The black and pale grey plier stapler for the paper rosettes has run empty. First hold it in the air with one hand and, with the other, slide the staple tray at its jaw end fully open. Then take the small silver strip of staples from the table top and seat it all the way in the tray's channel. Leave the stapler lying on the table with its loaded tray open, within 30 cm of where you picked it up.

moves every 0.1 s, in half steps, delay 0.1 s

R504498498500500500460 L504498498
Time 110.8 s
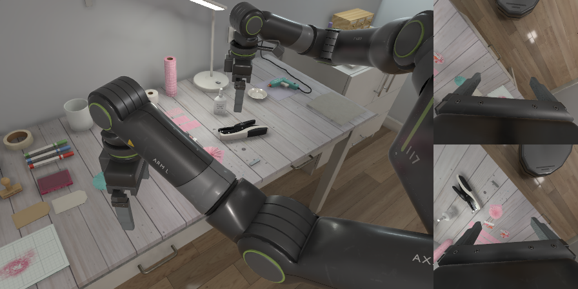C541 R522618436500600500496500400110e587586458 L469619344500600500495500400110e528590308

R509510509500498500460
R518530529500494500460
R527550546500492500500
R534562560500490502460 L504498498
R536568566500488502460
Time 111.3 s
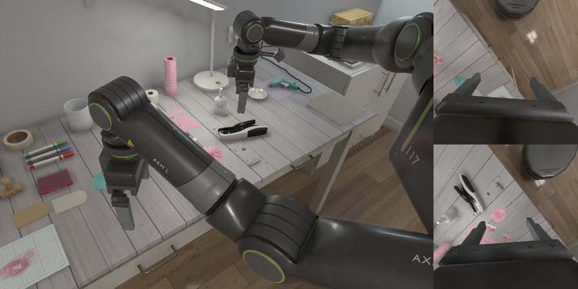C541 R527629445500600500502500400076e598582461 L469619344500600500495500400110e528590308

R536568566502488500472
R536570566502488500500
R534570566500488502500
R536570566500486502500
R536568566502486500500
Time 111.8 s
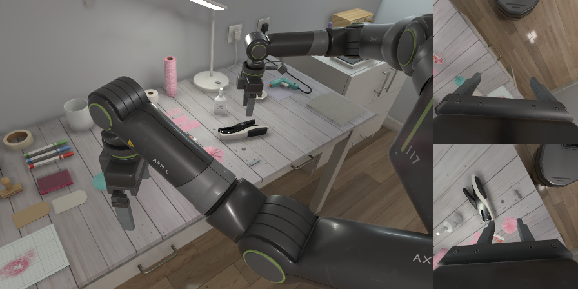C541 R536649464500600500514500401048e609582461 L469619344500600500495500400110e528590307

R536568564502488500500
R536570564502488500500
R536570566502488502500
R534568566502488502500
R532560558502488500500
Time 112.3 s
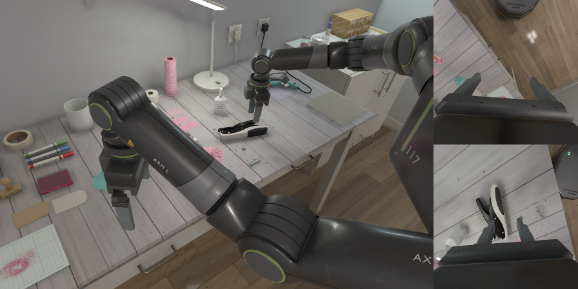C541 R545669483500600500526500403048e610591456 L469619344500600500495500400110e528590307

R525550545500490500500
R514530527
R507510510502498500500
hold
hold
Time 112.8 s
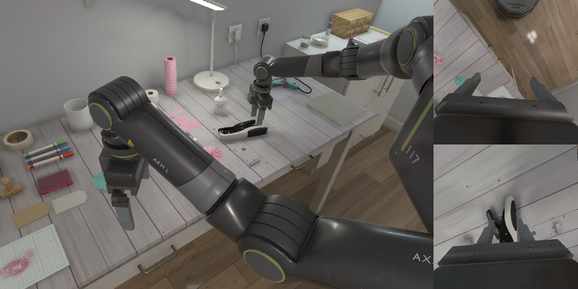C541 R549677490500600500530500405048e608595454 L469619344500600500495500400110e528590307

hold
hold
R502496498 L502498498
R502494498
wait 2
R502500496
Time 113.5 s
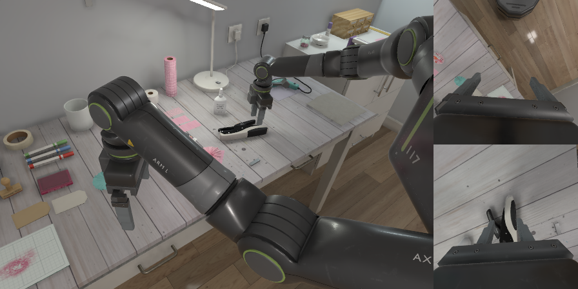C541 R549676490500600500530500405048e608594455 L469619344500600500495500400110e528590307

R503518492
R505538488
R505540492
R504536496
R502534498500500500500
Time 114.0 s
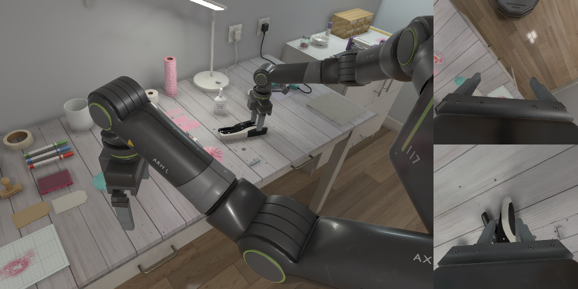C541 R549684489500600500530500405048e606600451 L469619344500600500495500400110e528590307

R502530498
R504516498
R502502498
hold
hold
R502496498500500500460
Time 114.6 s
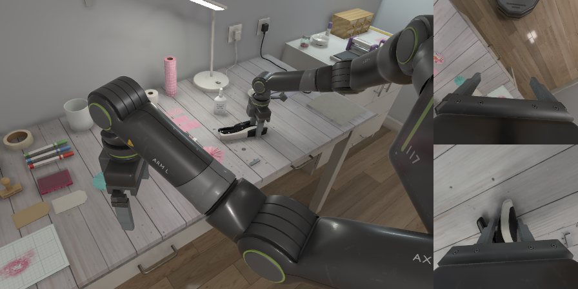C541 R549689489500600500530500405048e603603449 L469619344500600500495500400110e528590307

R502496498500500500460
R502498498500500500460
hold
R502496498500500500460
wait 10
R502472498 L508506499509488491480
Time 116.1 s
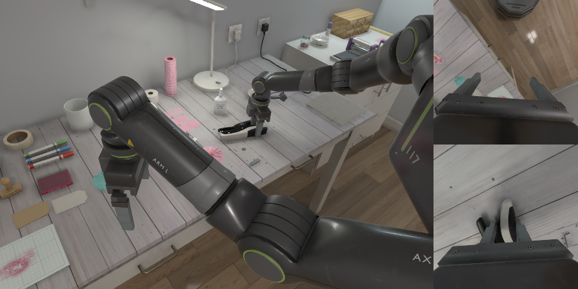C541 R549689489501600500530499405040e603603449 L469619344500600500495500400110e528590307

R502450494 L512516503519474483500
R493438476494500500500 L514522503525464476500
R483438451484500501500 L516524505528460472500
R465450414468500502500 L516526505530458468500
R451464385456502503500 L514524507528456466500
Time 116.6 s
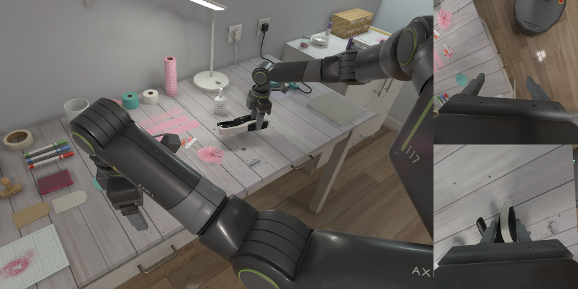C541 R547677482501600492530492405040e607597453 L472624346517596522526517405090e525593299

R444468369452502501500 L514522507524456464500
R443468365450502501500 L514520507522456463500
R441466363448502503500 L512520505522456461500
R443466365448502503500 L512518505519458459500
R443464365450502501500 L512516505517460457500
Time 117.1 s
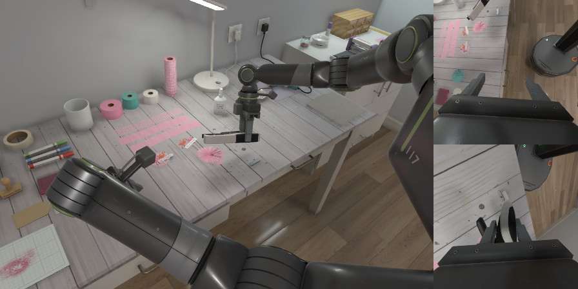C541 R531669446500586449529451418040e597605448 L475631348533579552569518430090e524598290

R442464367450502501500 L512516505517460457500
R442464367450502503500 L510516503515460457500
R444462369450502503500 L510514503515462455500
R444460371450502501500 L510514503513464453500
R444462373450502501500 L510514503513466453500
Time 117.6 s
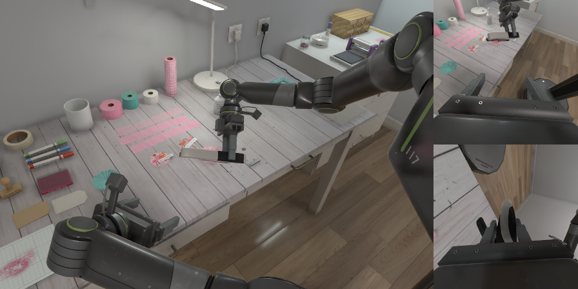C541 R516660411499553415528419449040e584617434 L477636350537553576592491462090e527604284

R444462373450502503500 L508514503513466451500
R444460375452504503500 L506514502513466449500
R448462381452504501500 L506514502513466451500
R457466388454502501500 L506512502513468451500
R470476400472500502500 L506512502513470449500
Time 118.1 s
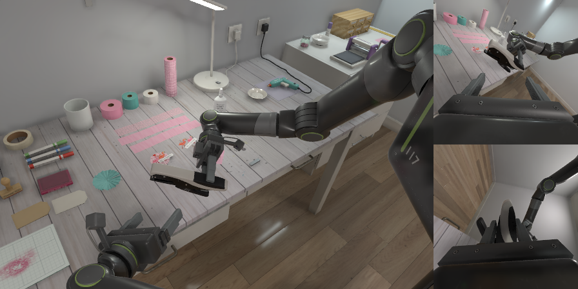C541 R501650377497509400527404490040e571625413 L478640351528527592586450488090e533611280

R483488415 L504514502513472447500
R494494434 L504514502515472447500
R499496454500502502500 L504512502515474449500
R502496476 L504510500511478457500
L504508500508482467500
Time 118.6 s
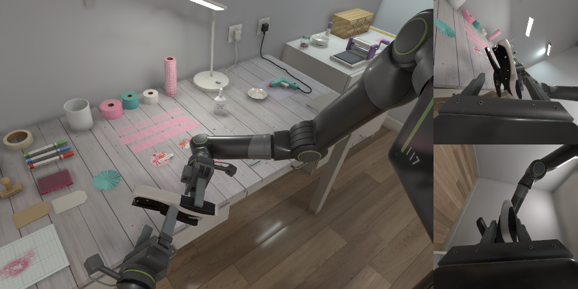C541 R497648358496501400528404498040e570629404 L478645352511504599553415498090e540618279

L502502498505490484500
hold
L502498498500500500500
R502498498 L504498498
hold
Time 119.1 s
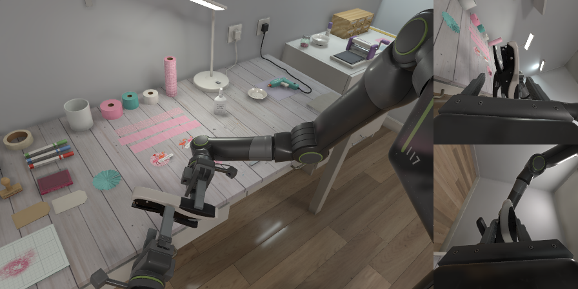C541 R497648358496501400528404498040e570629404 L478646352505500600544410498090e542619279

hold
hold
R502498498 L506496498
L508494496
hold
hold
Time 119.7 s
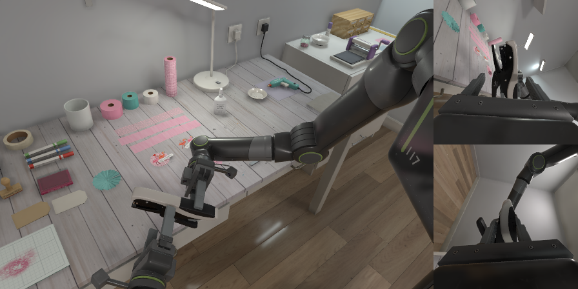C541 R497648358496501400528404498040e570629404 L479645352505500600544410498090e543620279

hold
R502498498 L505498522
L507498546502498500500
L508498558
L507500552500498500500
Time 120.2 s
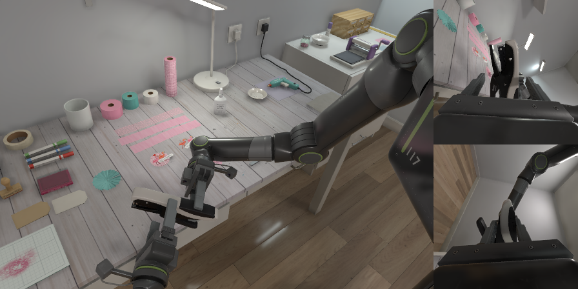C541 R497648358496501400528404498040e570629404 L479646361504500600544410498090e542618284

L506498530
L504498506
hold
L504496498500500502460
L504496498500500502460
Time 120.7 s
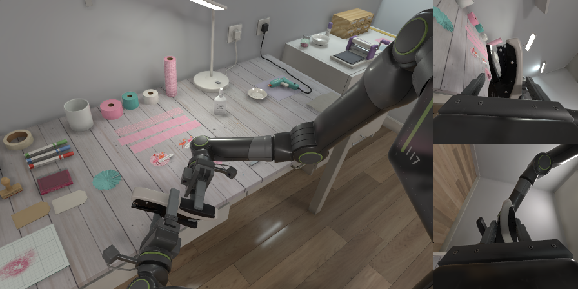C541 R497648358496501400528404498040e570629404 L479646365503500600544410498090e541616286

L504496498500500500460
hold
hold
L504498498500500500460
L504498498500500500490
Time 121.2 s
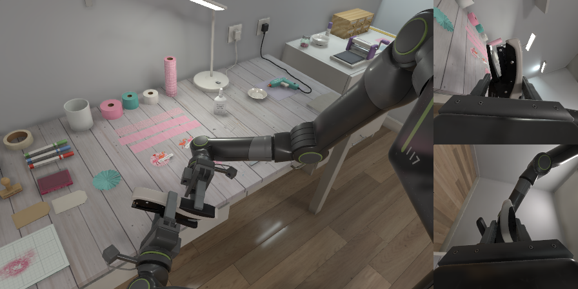C541 R497648358496501400528404498040e570629404 L479646365503500600544410498066e541617286

L504496498500500500490
L504496498500500500490
hold
hold
hold
hold
R502498498500500500510
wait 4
R504498498
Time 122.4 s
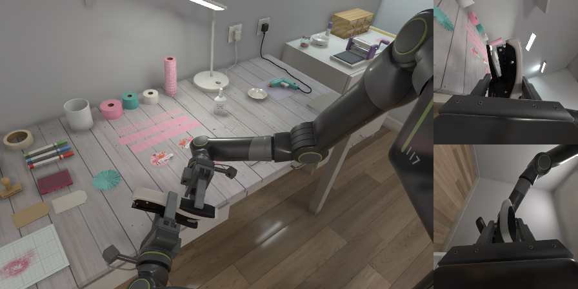C541 R497648358496501400528404498050e570629404 L479646365503500600544410499066e541617286

R505498518
R507498552
R494500561508498498486 L501494490498502506500
R468502536520494493500 L501494478495508514500
R442500502531490486500 L498494464491514523500
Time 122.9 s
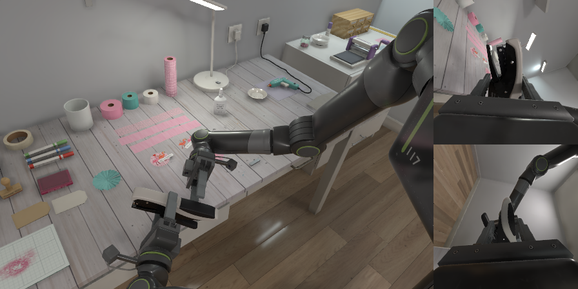C541 R495649368497505400526404494050e565625410 L479646364505502600547412499066e540616285

R424496473541490481500 L495492452490518527500
R418488463545492479500 L495492448488518531500
R422476469545496475500 L495492448486520533500
R429466478545498475500 L497490450486520533500
R435458486544498473500 L497490450488520533500
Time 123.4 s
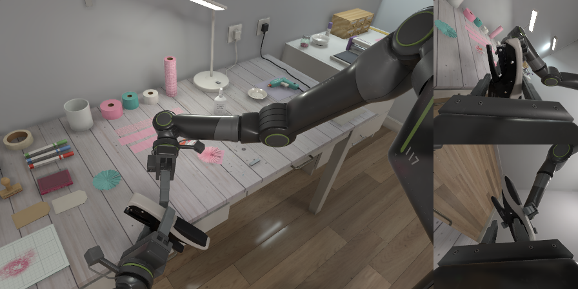C541 R474646362509542410509409459036e539611402 L477645351519517597570428499066e534613278

R445452487542500471500 L495492450488520531500
R457448481540502469500 L493494448486520531500
R472448462538504470500 L493494448486520533500
R484448441538506468500 L493492448488518533500
R497456424532508472500 L495492448488520533500
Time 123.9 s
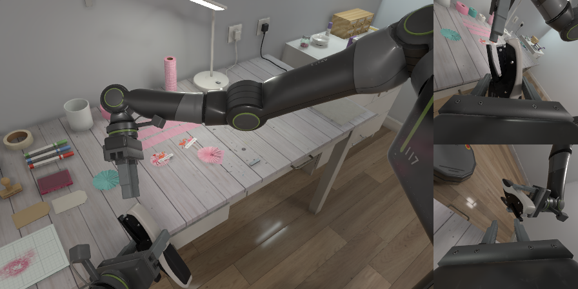C541 R460632354526570433482436426036e520590389 L474644336529539587589455491066e530610273

R507464417523510481500 L495494448486520531500
R515478425513512491500 L493492454488518529500
R518490441502512504500 L494494464490514525500
R518500463497508508500 L497496478493510516500
R511500485498504504500 L501496492
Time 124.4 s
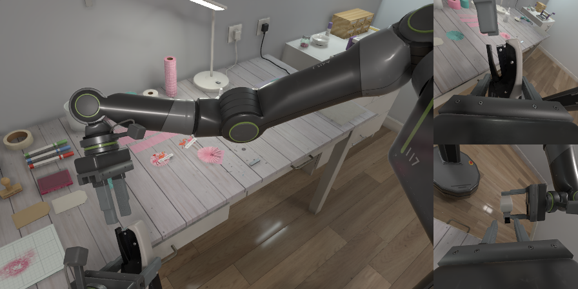C541 R462627336525575439471446421036e522595378 L472643325530555578595476481066e528609269

hold
hold
hold
hold
hold
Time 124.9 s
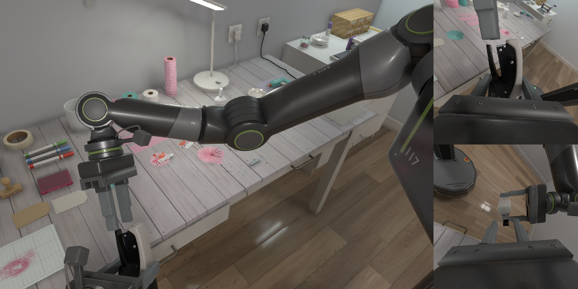C541 R462627335523575438470445422036e523595378 L471643325530555578595477480066e528609269

R506498502
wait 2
L504496500
hold
R506498498
R509508489
R515520479
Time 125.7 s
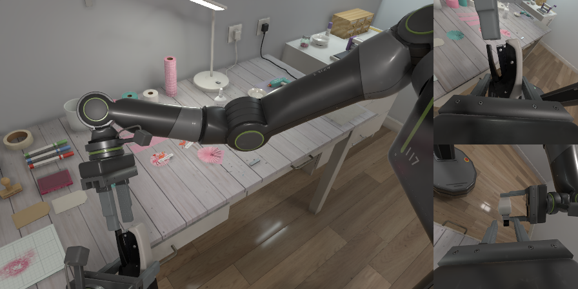C541 R463628335523575438470445422036e523596378 L472643325530555578595477480066e528609269

R516526475
R517524477
R511514485
hold
hold
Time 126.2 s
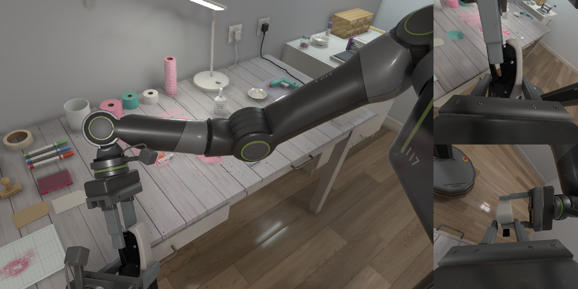C541 R466633330524575438470445422036e526599375 L472643325530555578595477480066e528609269

R504498502500502500464
hold
R504498502500500500500
hold
hold
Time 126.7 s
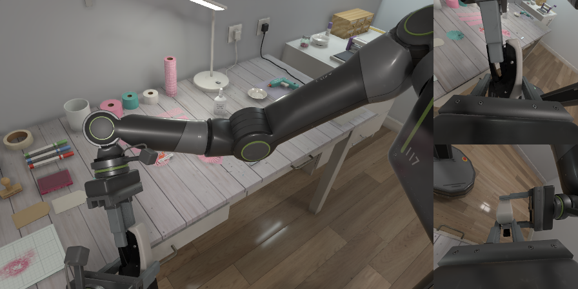C541 R465633330523575438470445422017e526600375 L472643325530555578595477480066e528609269

hold
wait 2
R501490508
R497480514
R493472522
R492468527
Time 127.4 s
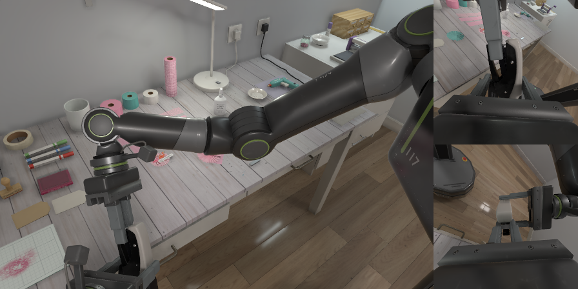C541 R465631332523575438470445422017e524598377 L472643325530555578595477480066e528609269

R492466527
R492468525
R495474520
R499482514
R502492506
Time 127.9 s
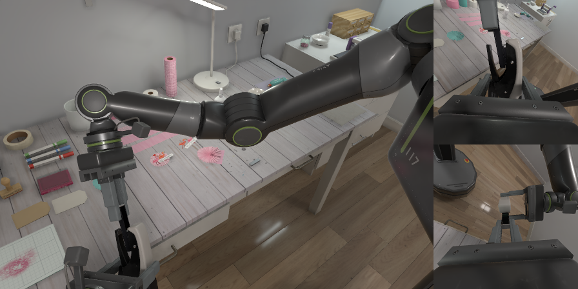C541 R462624339523575438470445422017e522594381 L471643325530555578595477480066e528609269

R502494502
hold
hold
R504498500 L506500498498500500500
hold
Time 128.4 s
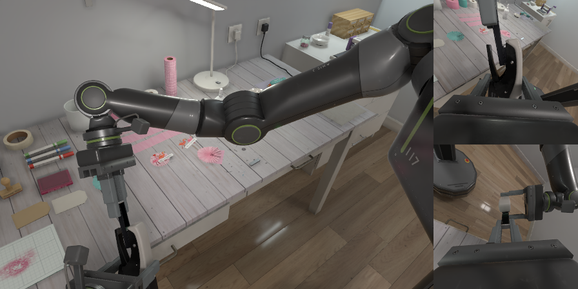C541 R462623339523575438470445422017e522594381 L471643325530555578595477480066e528609269

hold
L504498498
R504496500500500500514
hold
hold
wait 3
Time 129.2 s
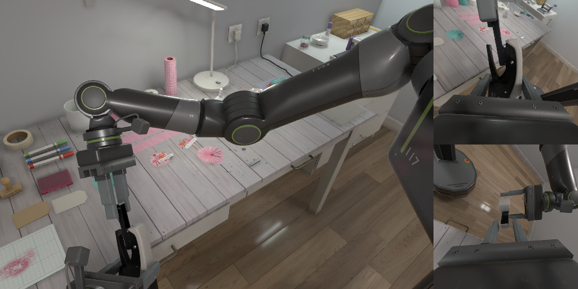C541 R462623339524575438470445422031e522593381 L472643325530556578595477480066e528609269

R504498502
R499486510
R493470522502500500500
R492462537502502500500
R495464546502506498500
R512494555502520494500
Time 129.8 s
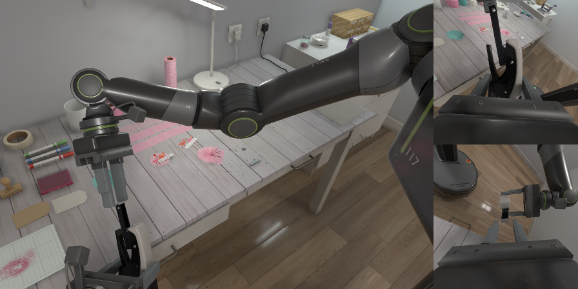C541 R459618345523575439469446422031e519589385 L472643325530555578595477480066e528609269

R530530564505536488500
R543554571507544484500 L506496508502496496500
R545556573507546484500 L509496519505492488500
R547558573505546486500 L512498527507490482500
R547558573507546486500 L512498531509488479500
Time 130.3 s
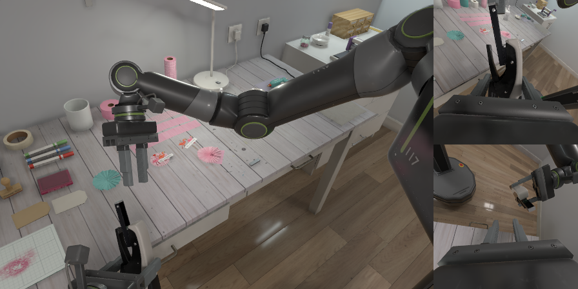C541 R468628363510577437437456437031e536607401 L472643328530552580594471483066e528609270

R551556573507546484500 L510498533509486477500
R555554575507546484500 L512500533511486477500
R559556576509546483500 L512498533511486477500
R561556578509544483500 L512498533509486477500
R565554578509544483500 L510498531509486477500
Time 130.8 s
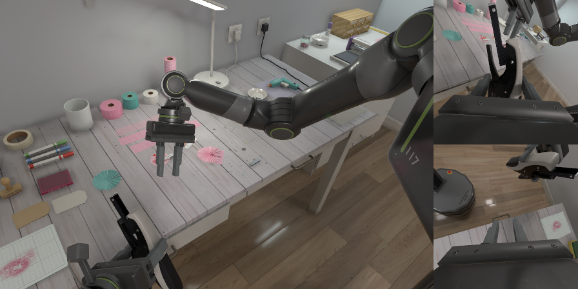C541 R482644385494581442409471469031e559618417 L474644338529538588588453492066e530610274

R567552580509546485500 L510500531511486477500
R571552582509546485500 L512498531511488477500
R577550581511544485500 L512498531509488477500
R579548581511544485500 L510498531508486475500
R581548579509544485500 L510498531510486475500
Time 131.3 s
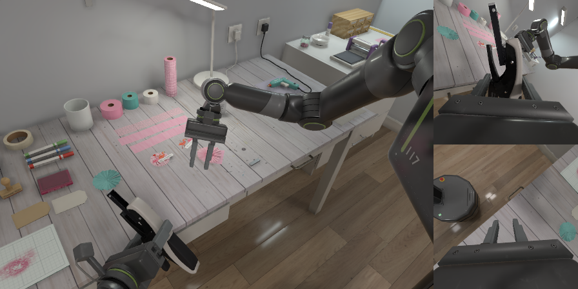C541 R501659408484588455401486509031e586619432 L476644347524524594576435497066e532612278

R583546579509542485500 L508498532511486477500
R587542579509542487500 L508498532509486477500
R589540577509540487500 L510498531509486477500
R591538576509540487500 L510500529511486477500
R593536574509538487500 L510498531511486477500
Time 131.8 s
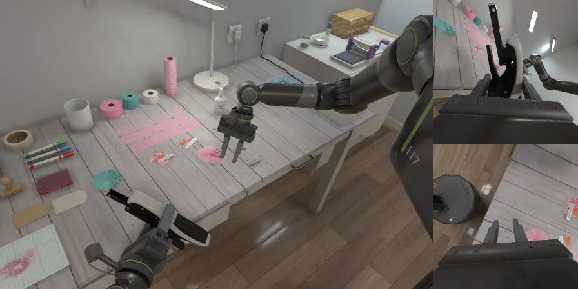C541 R524671431480593470412496547031e610610442 L478645357515510598559420500066e536614282

R595534572509536489500 L508498532509486477500
R584528561507532492500 L508498526507488480500
R567522548505526492500 L507498520507492484500
R538512528504516496500 L505498510505494492500
L502498502502498498500
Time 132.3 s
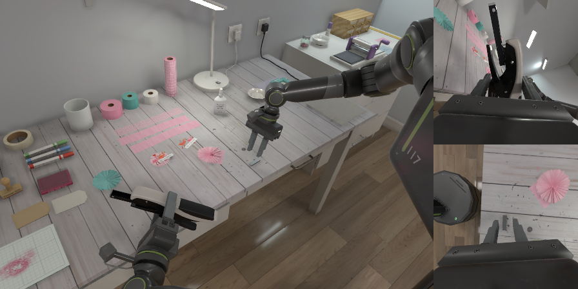C541 R545680448482597482429500570031e624601447 L479645365505501600544410499066e540616286

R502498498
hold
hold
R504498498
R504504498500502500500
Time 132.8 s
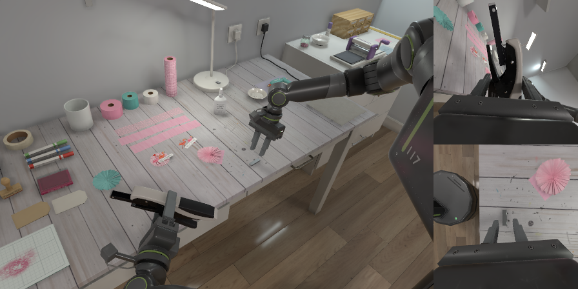C541 R546680448481597483430499571031e624601447 L479645365505501600544410499066e540615286

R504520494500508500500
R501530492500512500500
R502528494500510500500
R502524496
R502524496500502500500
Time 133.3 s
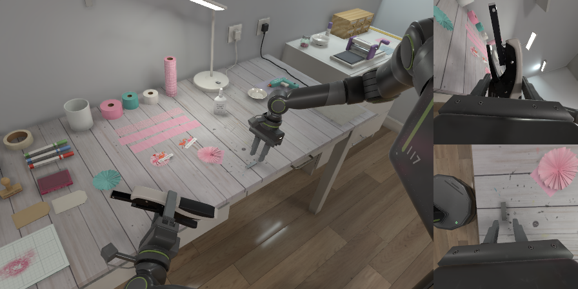C541 R546687447480597484435500576031e624606442 L479645365505501600544410499066e540615286

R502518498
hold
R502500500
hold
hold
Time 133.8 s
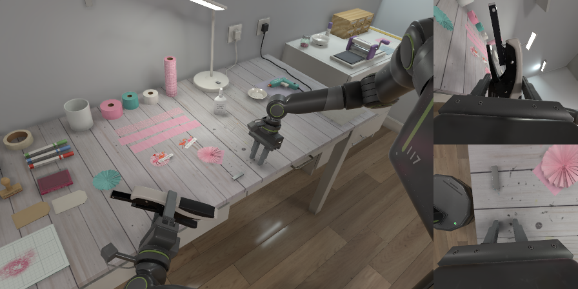C541 R546690447480597484436500576031e623608441 L479645365505501600544410499066e540615286

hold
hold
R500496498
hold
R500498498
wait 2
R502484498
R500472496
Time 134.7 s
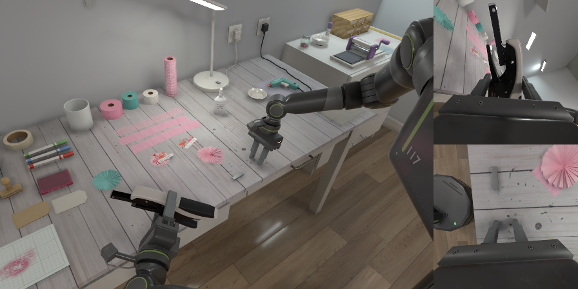C541 R546688447480597484436500576031e623608441 L479645365505501600544410499066e540615286

R493470486
R482476473
R468484462
R459490450500502500500
R457494447
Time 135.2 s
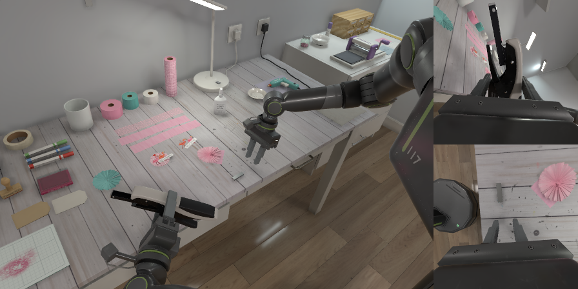C541 R539683439480597484436500577031e620611440 L479645365505501600544410499066e540615286

R459494447500502500500
R465494454
R474494466
R487496483
R498498494
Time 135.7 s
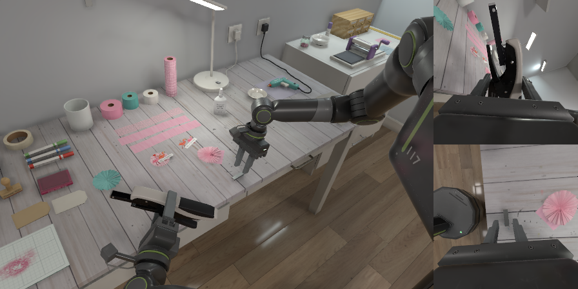C541 R530682429480597484437500578031e614618433 L479645365505501600544410499066e540615286

R502500498500502500500
hold
hold
R502512500500494502500
R502528500500490502500
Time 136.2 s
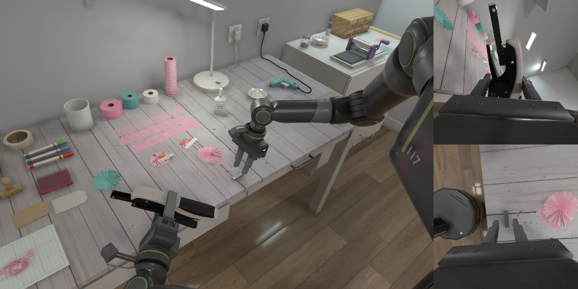C541 R530684429480597484436500577031e614619432 L479645365505501600544410499066e540615286

R500530500500492500500
R500524500
R502512498
hold
hold
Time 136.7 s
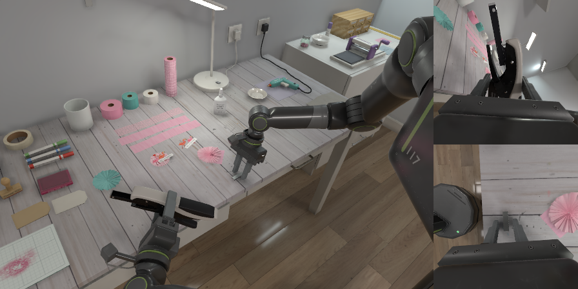C541 R530689429481597483433500575031e612621430 L479645365505501600544410499066e540615286

hold
R502498500
R502500500500500500477
hold
hold
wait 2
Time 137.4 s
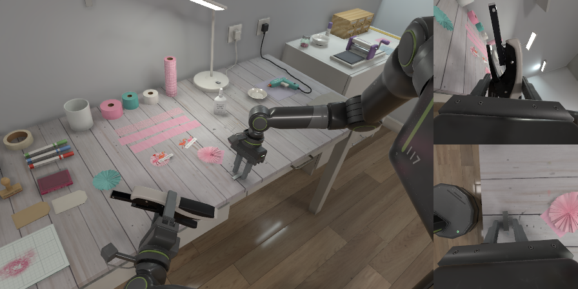C541 R530690429481597483433500575028e612621430 L479645365505501600544410499066e540615286

hold
hold
hold
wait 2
R502480498
R498460496
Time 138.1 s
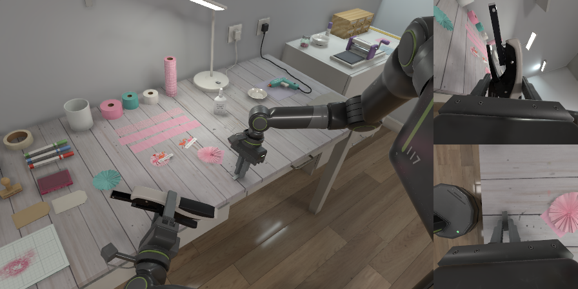C541 R530689429481597483433500575012e612620430 L479645365505501600544410499066e540615286

R485452489504488502500
R469450478508476503500
R452452467510464505500
R441456460512456507500 L502496496
R437458458512454507500
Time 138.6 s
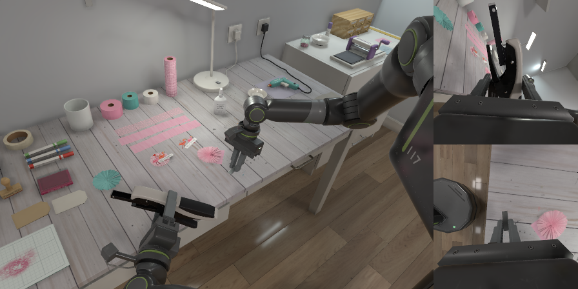C541 R522677424481597485419493559012e604622429 L479645365505501600544410499066e540615286

R435458458512454507500
R437458460512452507500
R439458460510452505500
R439458460510452505500
R439458460512452505500
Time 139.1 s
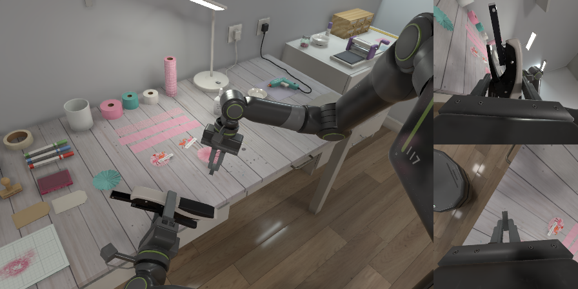C541 R504666413481597487403484516012e584626421 L479645365505501600544410499066e540616286

R439458458512452503500
R441460460510452503500
R443460459510452503500
R443460461510452503500
R443460461510452503500
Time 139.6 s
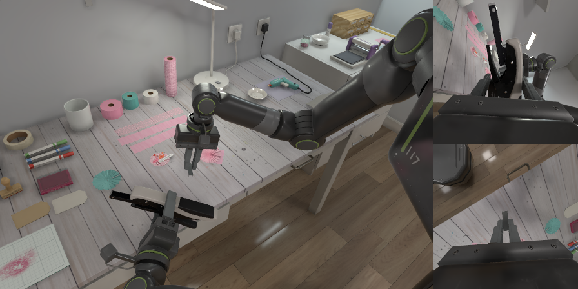C541 R487655402484598489407481469012e564624410 L479645365505501600544410499066e540616286

R443460461510452503500
R445462461510452501500
R446462463512452501500
R446462463512452501500
R448462463510452501500
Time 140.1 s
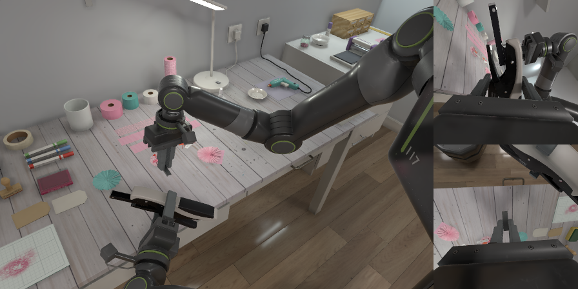C541 R471645392487599492431485429012e545616399 L479646365505501600544410499066e540616286

R448462463510452501500
R448462465512452501500
R448462465512452499500
R448462465512452499500
R451466461510452499500
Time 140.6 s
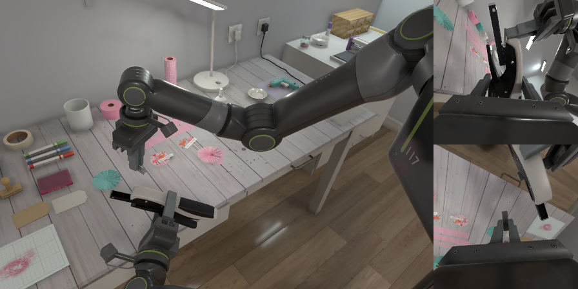C541 R456635383490599497470494405012e529603389 L479646365505501600544410499066e540616286

R459470454510456499500
R472480442508474499500
R484492431
R494500434
R499500446498500502500
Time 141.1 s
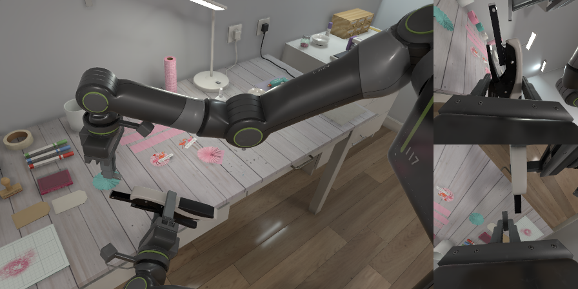C541 R446631368492600501495501400012e522594376 L479646365505501600544410499066e540616286

R502500470
hold
R502498500500500500500
hold
hold
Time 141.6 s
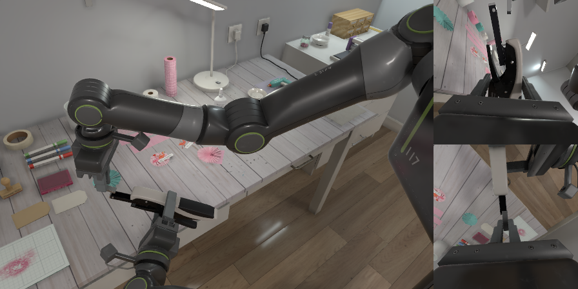C541 R446631362491600501495500400012e522594374 L479645365505501600544410499066e540616286

hold
hold
R506498500
hold
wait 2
R516504499
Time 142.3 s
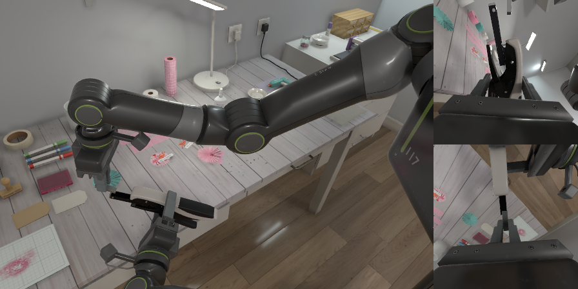C541 R446631363491600501495500400012e522594374 L479645365505501600544410499066e540616286

R528512500
R534516500
R530512500
R520506501
hold
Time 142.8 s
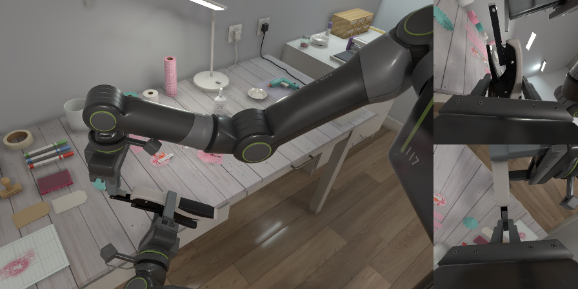C541 R453634363491600501495500400012e527602374 L479645365505501600544410499066e540616286

hold
hold
hold
R504498498
R504500498496498500500
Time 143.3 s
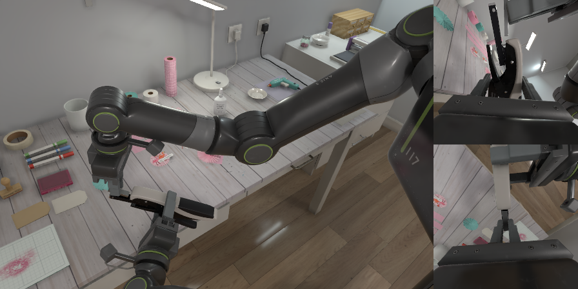C541 R453635363491600501495500400012e527601374 L479645365505501600544410499066e540616286

R504504498486496501500
R504506500482494501500
R504506500486496501500
R504504500
R504502500502500500500
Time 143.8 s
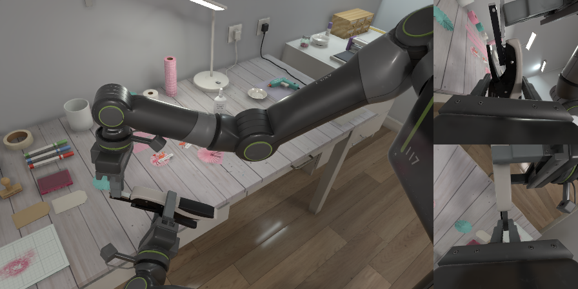C541 R453636363491599489499489401012e528603378 L479646365505501600544410499066e540616286

R506500500508502499500
R510500497512504497500
R510500497512504497500
R508500498512504495500
R506500498508502494500
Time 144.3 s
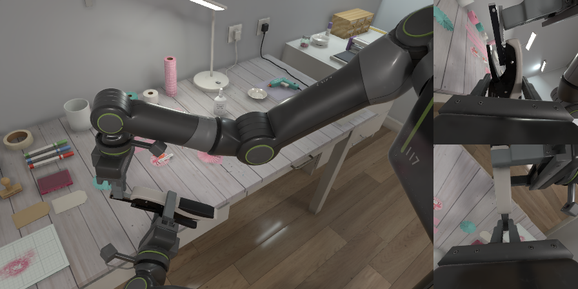C541 R454637363494600499495499400012e528603375 L479645365505501600544410499066e540616286

R504502498503500488500
R502502500499500488500
hold
R504498500
hold
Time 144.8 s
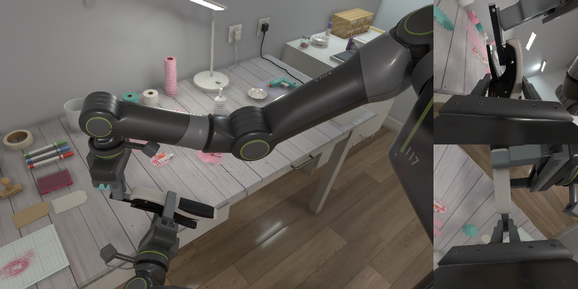C541 R454638363500600500495500400012e525599375 L479646365505501600544410499066e540616286

hold
R504498498500500500511
hold
hold
hold
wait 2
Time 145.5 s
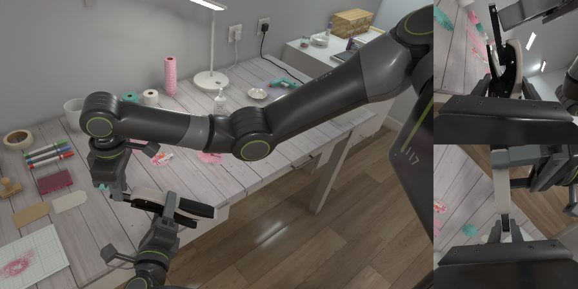C541 R454638363500600500495500400023e525599374 L479645365505501600544410499066e540616286

hold
hold
R504482502
R509468509498500500526
R512470533482496505500
R520484557462494508500
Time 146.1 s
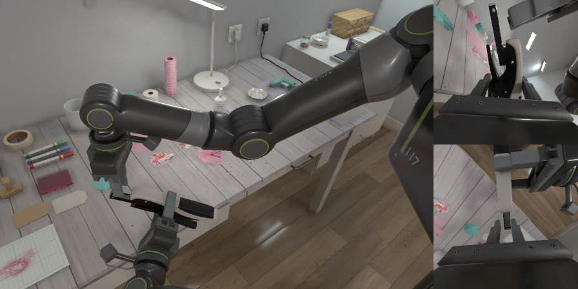C541 R455633366499600494496494400023e526600379 L479645364505501600544410499066e540616286

R526500564450494509500
R532508556446494509500
R542512531444494510500
R549514507445492512500
R552516495445492512500
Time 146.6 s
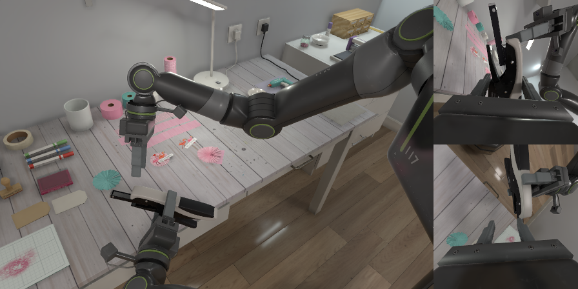C541 R464636378492585447505447415049e540610406 L479646365505501600544410499066e540616286

R554516495444494510500
R554516497444494510500
R554514499445492512500
R556514496447492511500
R558516490447494511500
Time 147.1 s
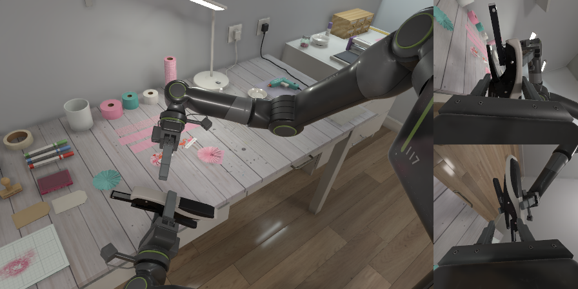C541 R479641378491546412517413453049e557618416 L479645365505501600544410499066e540616286

R567522476445494512500
R574526465446494509500
R568524462454494509500
R556518466466494506500
R531508480482496503500
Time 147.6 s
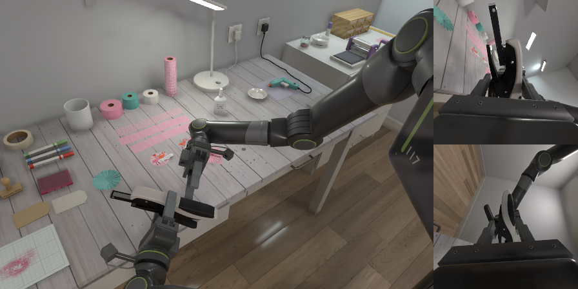C541 R497648369494501400526404498049e569626411 L479645365505501600544410499066e540616286

R512502493
hold
hold
hold
R502496474
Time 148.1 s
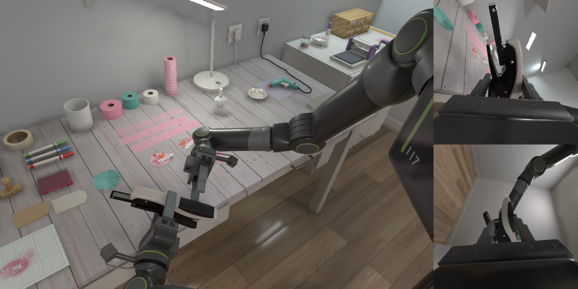C541 R497648369495500400526404499049e569626410 L479645365505501600544410499066e540616286

R501498452
R500498442
R501498448
R502500468
R501498490
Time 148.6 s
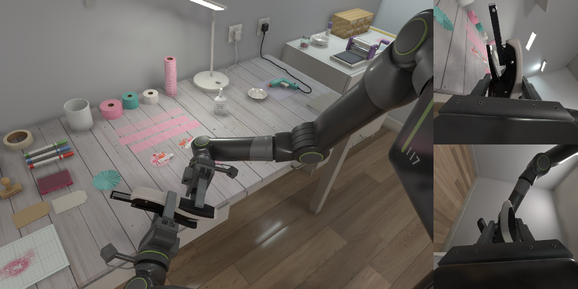C541 R497648357495500400527404499049e571629403 L479645365505501600544410499066e540616286

hold
R502498500500500500460
R504498498500500500460
R504498498500500502460
R502498498
R502498498500500500500
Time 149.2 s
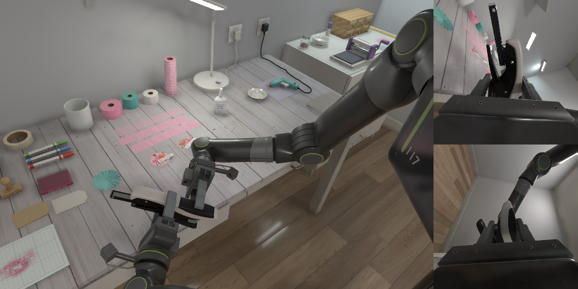C541 R497648358495500400527404499042e571629403 L479645365505501600544410499066e540616286

R502498498500500500490
R502498498500500500490
R502498498500500500490
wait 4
L506496498500500500522
hold
hold
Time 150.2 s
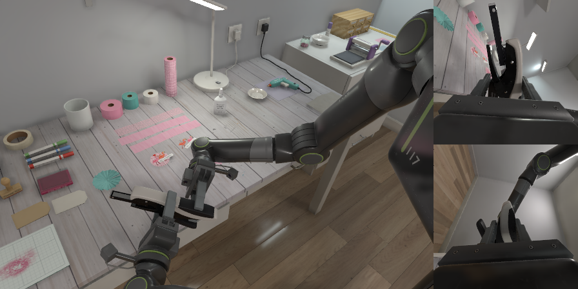C541 R497648358495499400527404499039e570629403 L479646365504501600544410499066e540616286

hold
hold
hold
R504496508 L503496486
R506496526 L502496468
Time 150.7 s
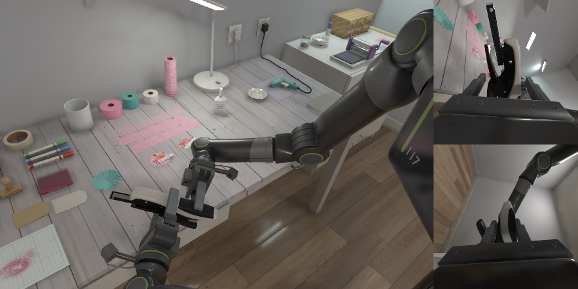C541 R497648358495500400526404499039e570629404 L479645364505501600544410499088e541616286

R515502549506500502500 L501498456
R529508572518498501500 L501496452
R542516590530498500500 L501496452
R552522601538498502500 L503496454
R559526607542498501500 L504496464
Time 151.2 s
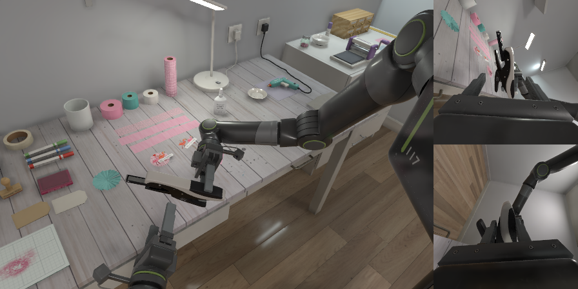C541 R505652380496521402527406479039e578625419 L479645352505501600544410499088e544621279

R559526609544498499500 L503496482
R559526609544498499500
R557524609542496499500
R557524611542496501500
R559524611544498501500
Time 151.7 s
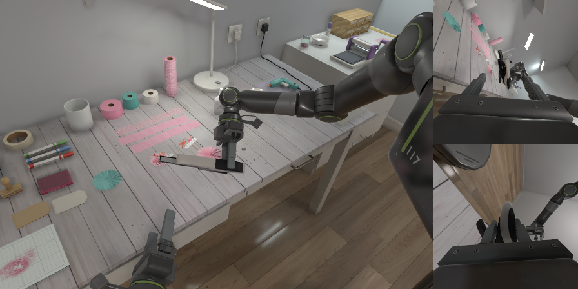C541 R521660411499559419527422443039e592615438 L479645350505501600544410499088e544621277

R559524612544498499500
R559522614544498499500
R557522615544498501500
R557520615544498501500
R557520615544498501500
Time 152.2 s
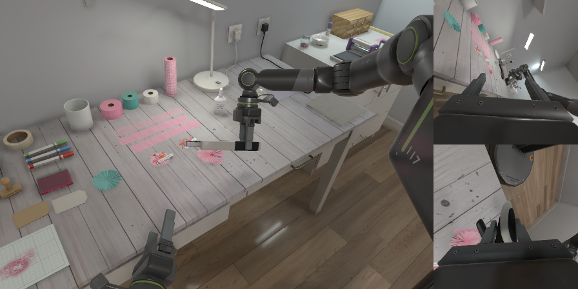C541 R536667444500587450528452417039e605602450 L479645350505501600544410499088e544621277

R559518614546498499500
R559518616546498499500
R557518617544498501500
R553522611540498501500
R546528597536500500500
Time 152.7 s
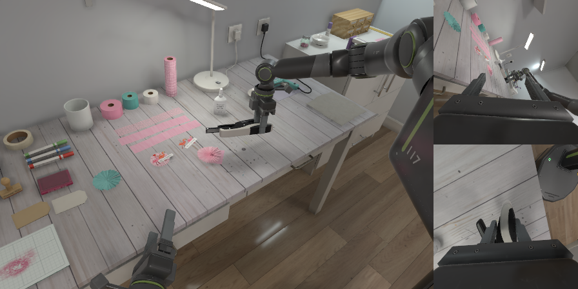C541 R551674476501599489530490405039e614592455 L479645350505501600544410499088e544621277

R531538578526500500500
R517550555 L502498496
R506550532
R501542514
R500530504
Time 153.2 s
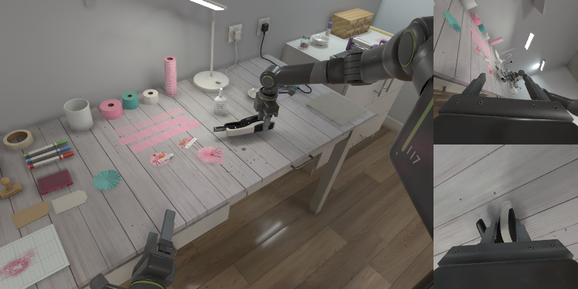C541 R556686491501600501530500405039e609599451 L479645350505501600544410499088e544621277

R502518498
R502508496
hold
hold
hold
hold
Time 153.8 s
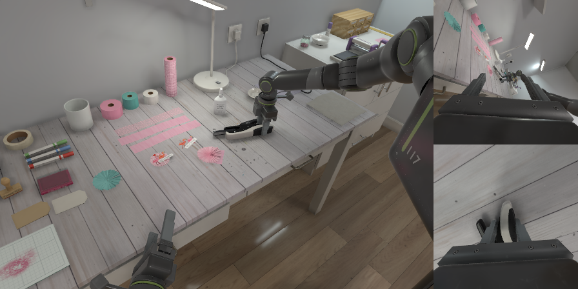C541 R556689491501600501530500405039e608601450 L479645350505501600544410499088e544621277

hold
R500494496 L502498496
L500498496
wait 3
R502496498500500502510
hold
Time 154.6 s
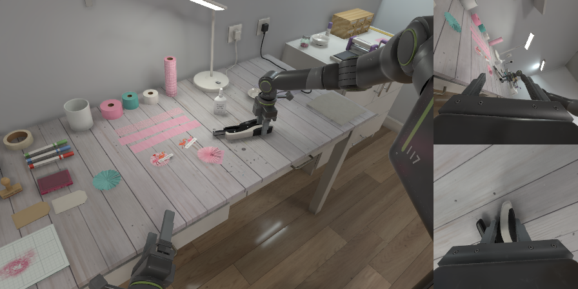C541 R555689490501600501530500405039e608601450 L478645349505501600544410499088e543621277

hold
R500494498
hold
hold
R502488498
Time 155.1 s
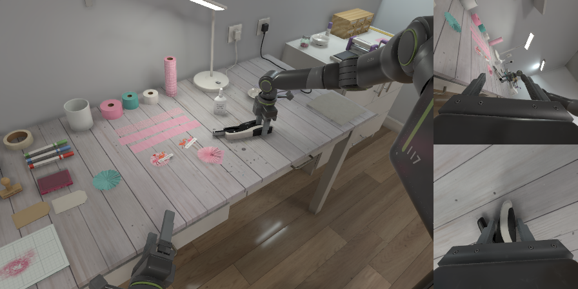C541 R555689490500600501530500405049e608601450 L478645349505501600544410499088e543621277

R502470498
R502450498502500498531
R504434498
R502428498
R502428498
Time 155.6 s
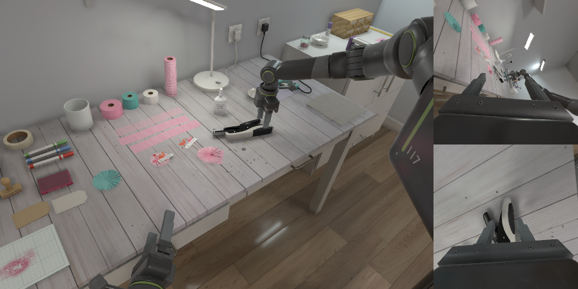C541 R555675490501600502530501405051e613591456 L478645349505501600544410499088e543620277

R502434498
R502446498
R502464496
R502482498
hold
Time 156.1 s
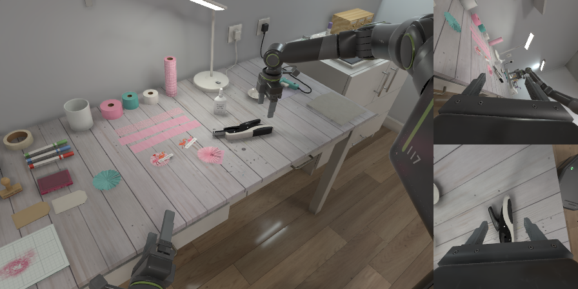C541 R555664490501600501530501405080e616580460 L478645349505501600544410499088e543620277

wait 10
R504498498
hold
R502498500
hold
R502498498
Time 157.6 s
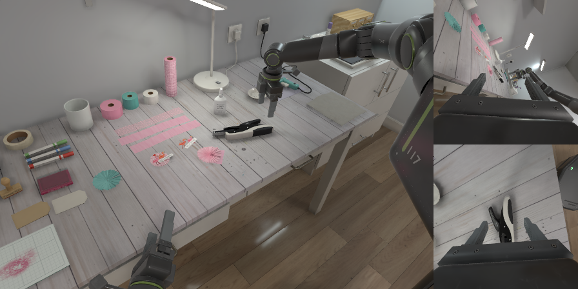C541 R555664491501600501530501405080e616580460 L478645349505501600544410499088e543620277

hold
hold
hold
hold
hold
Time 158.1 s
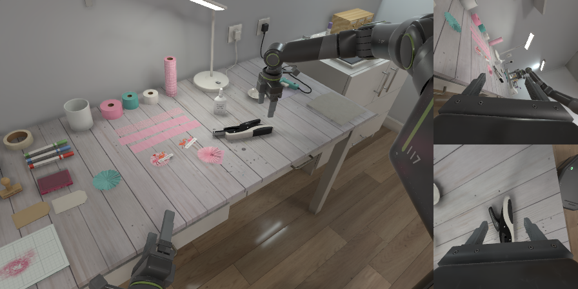C541 R556664490501600501530501405080e616580460 L478645349505501600544410499088e543620277

done
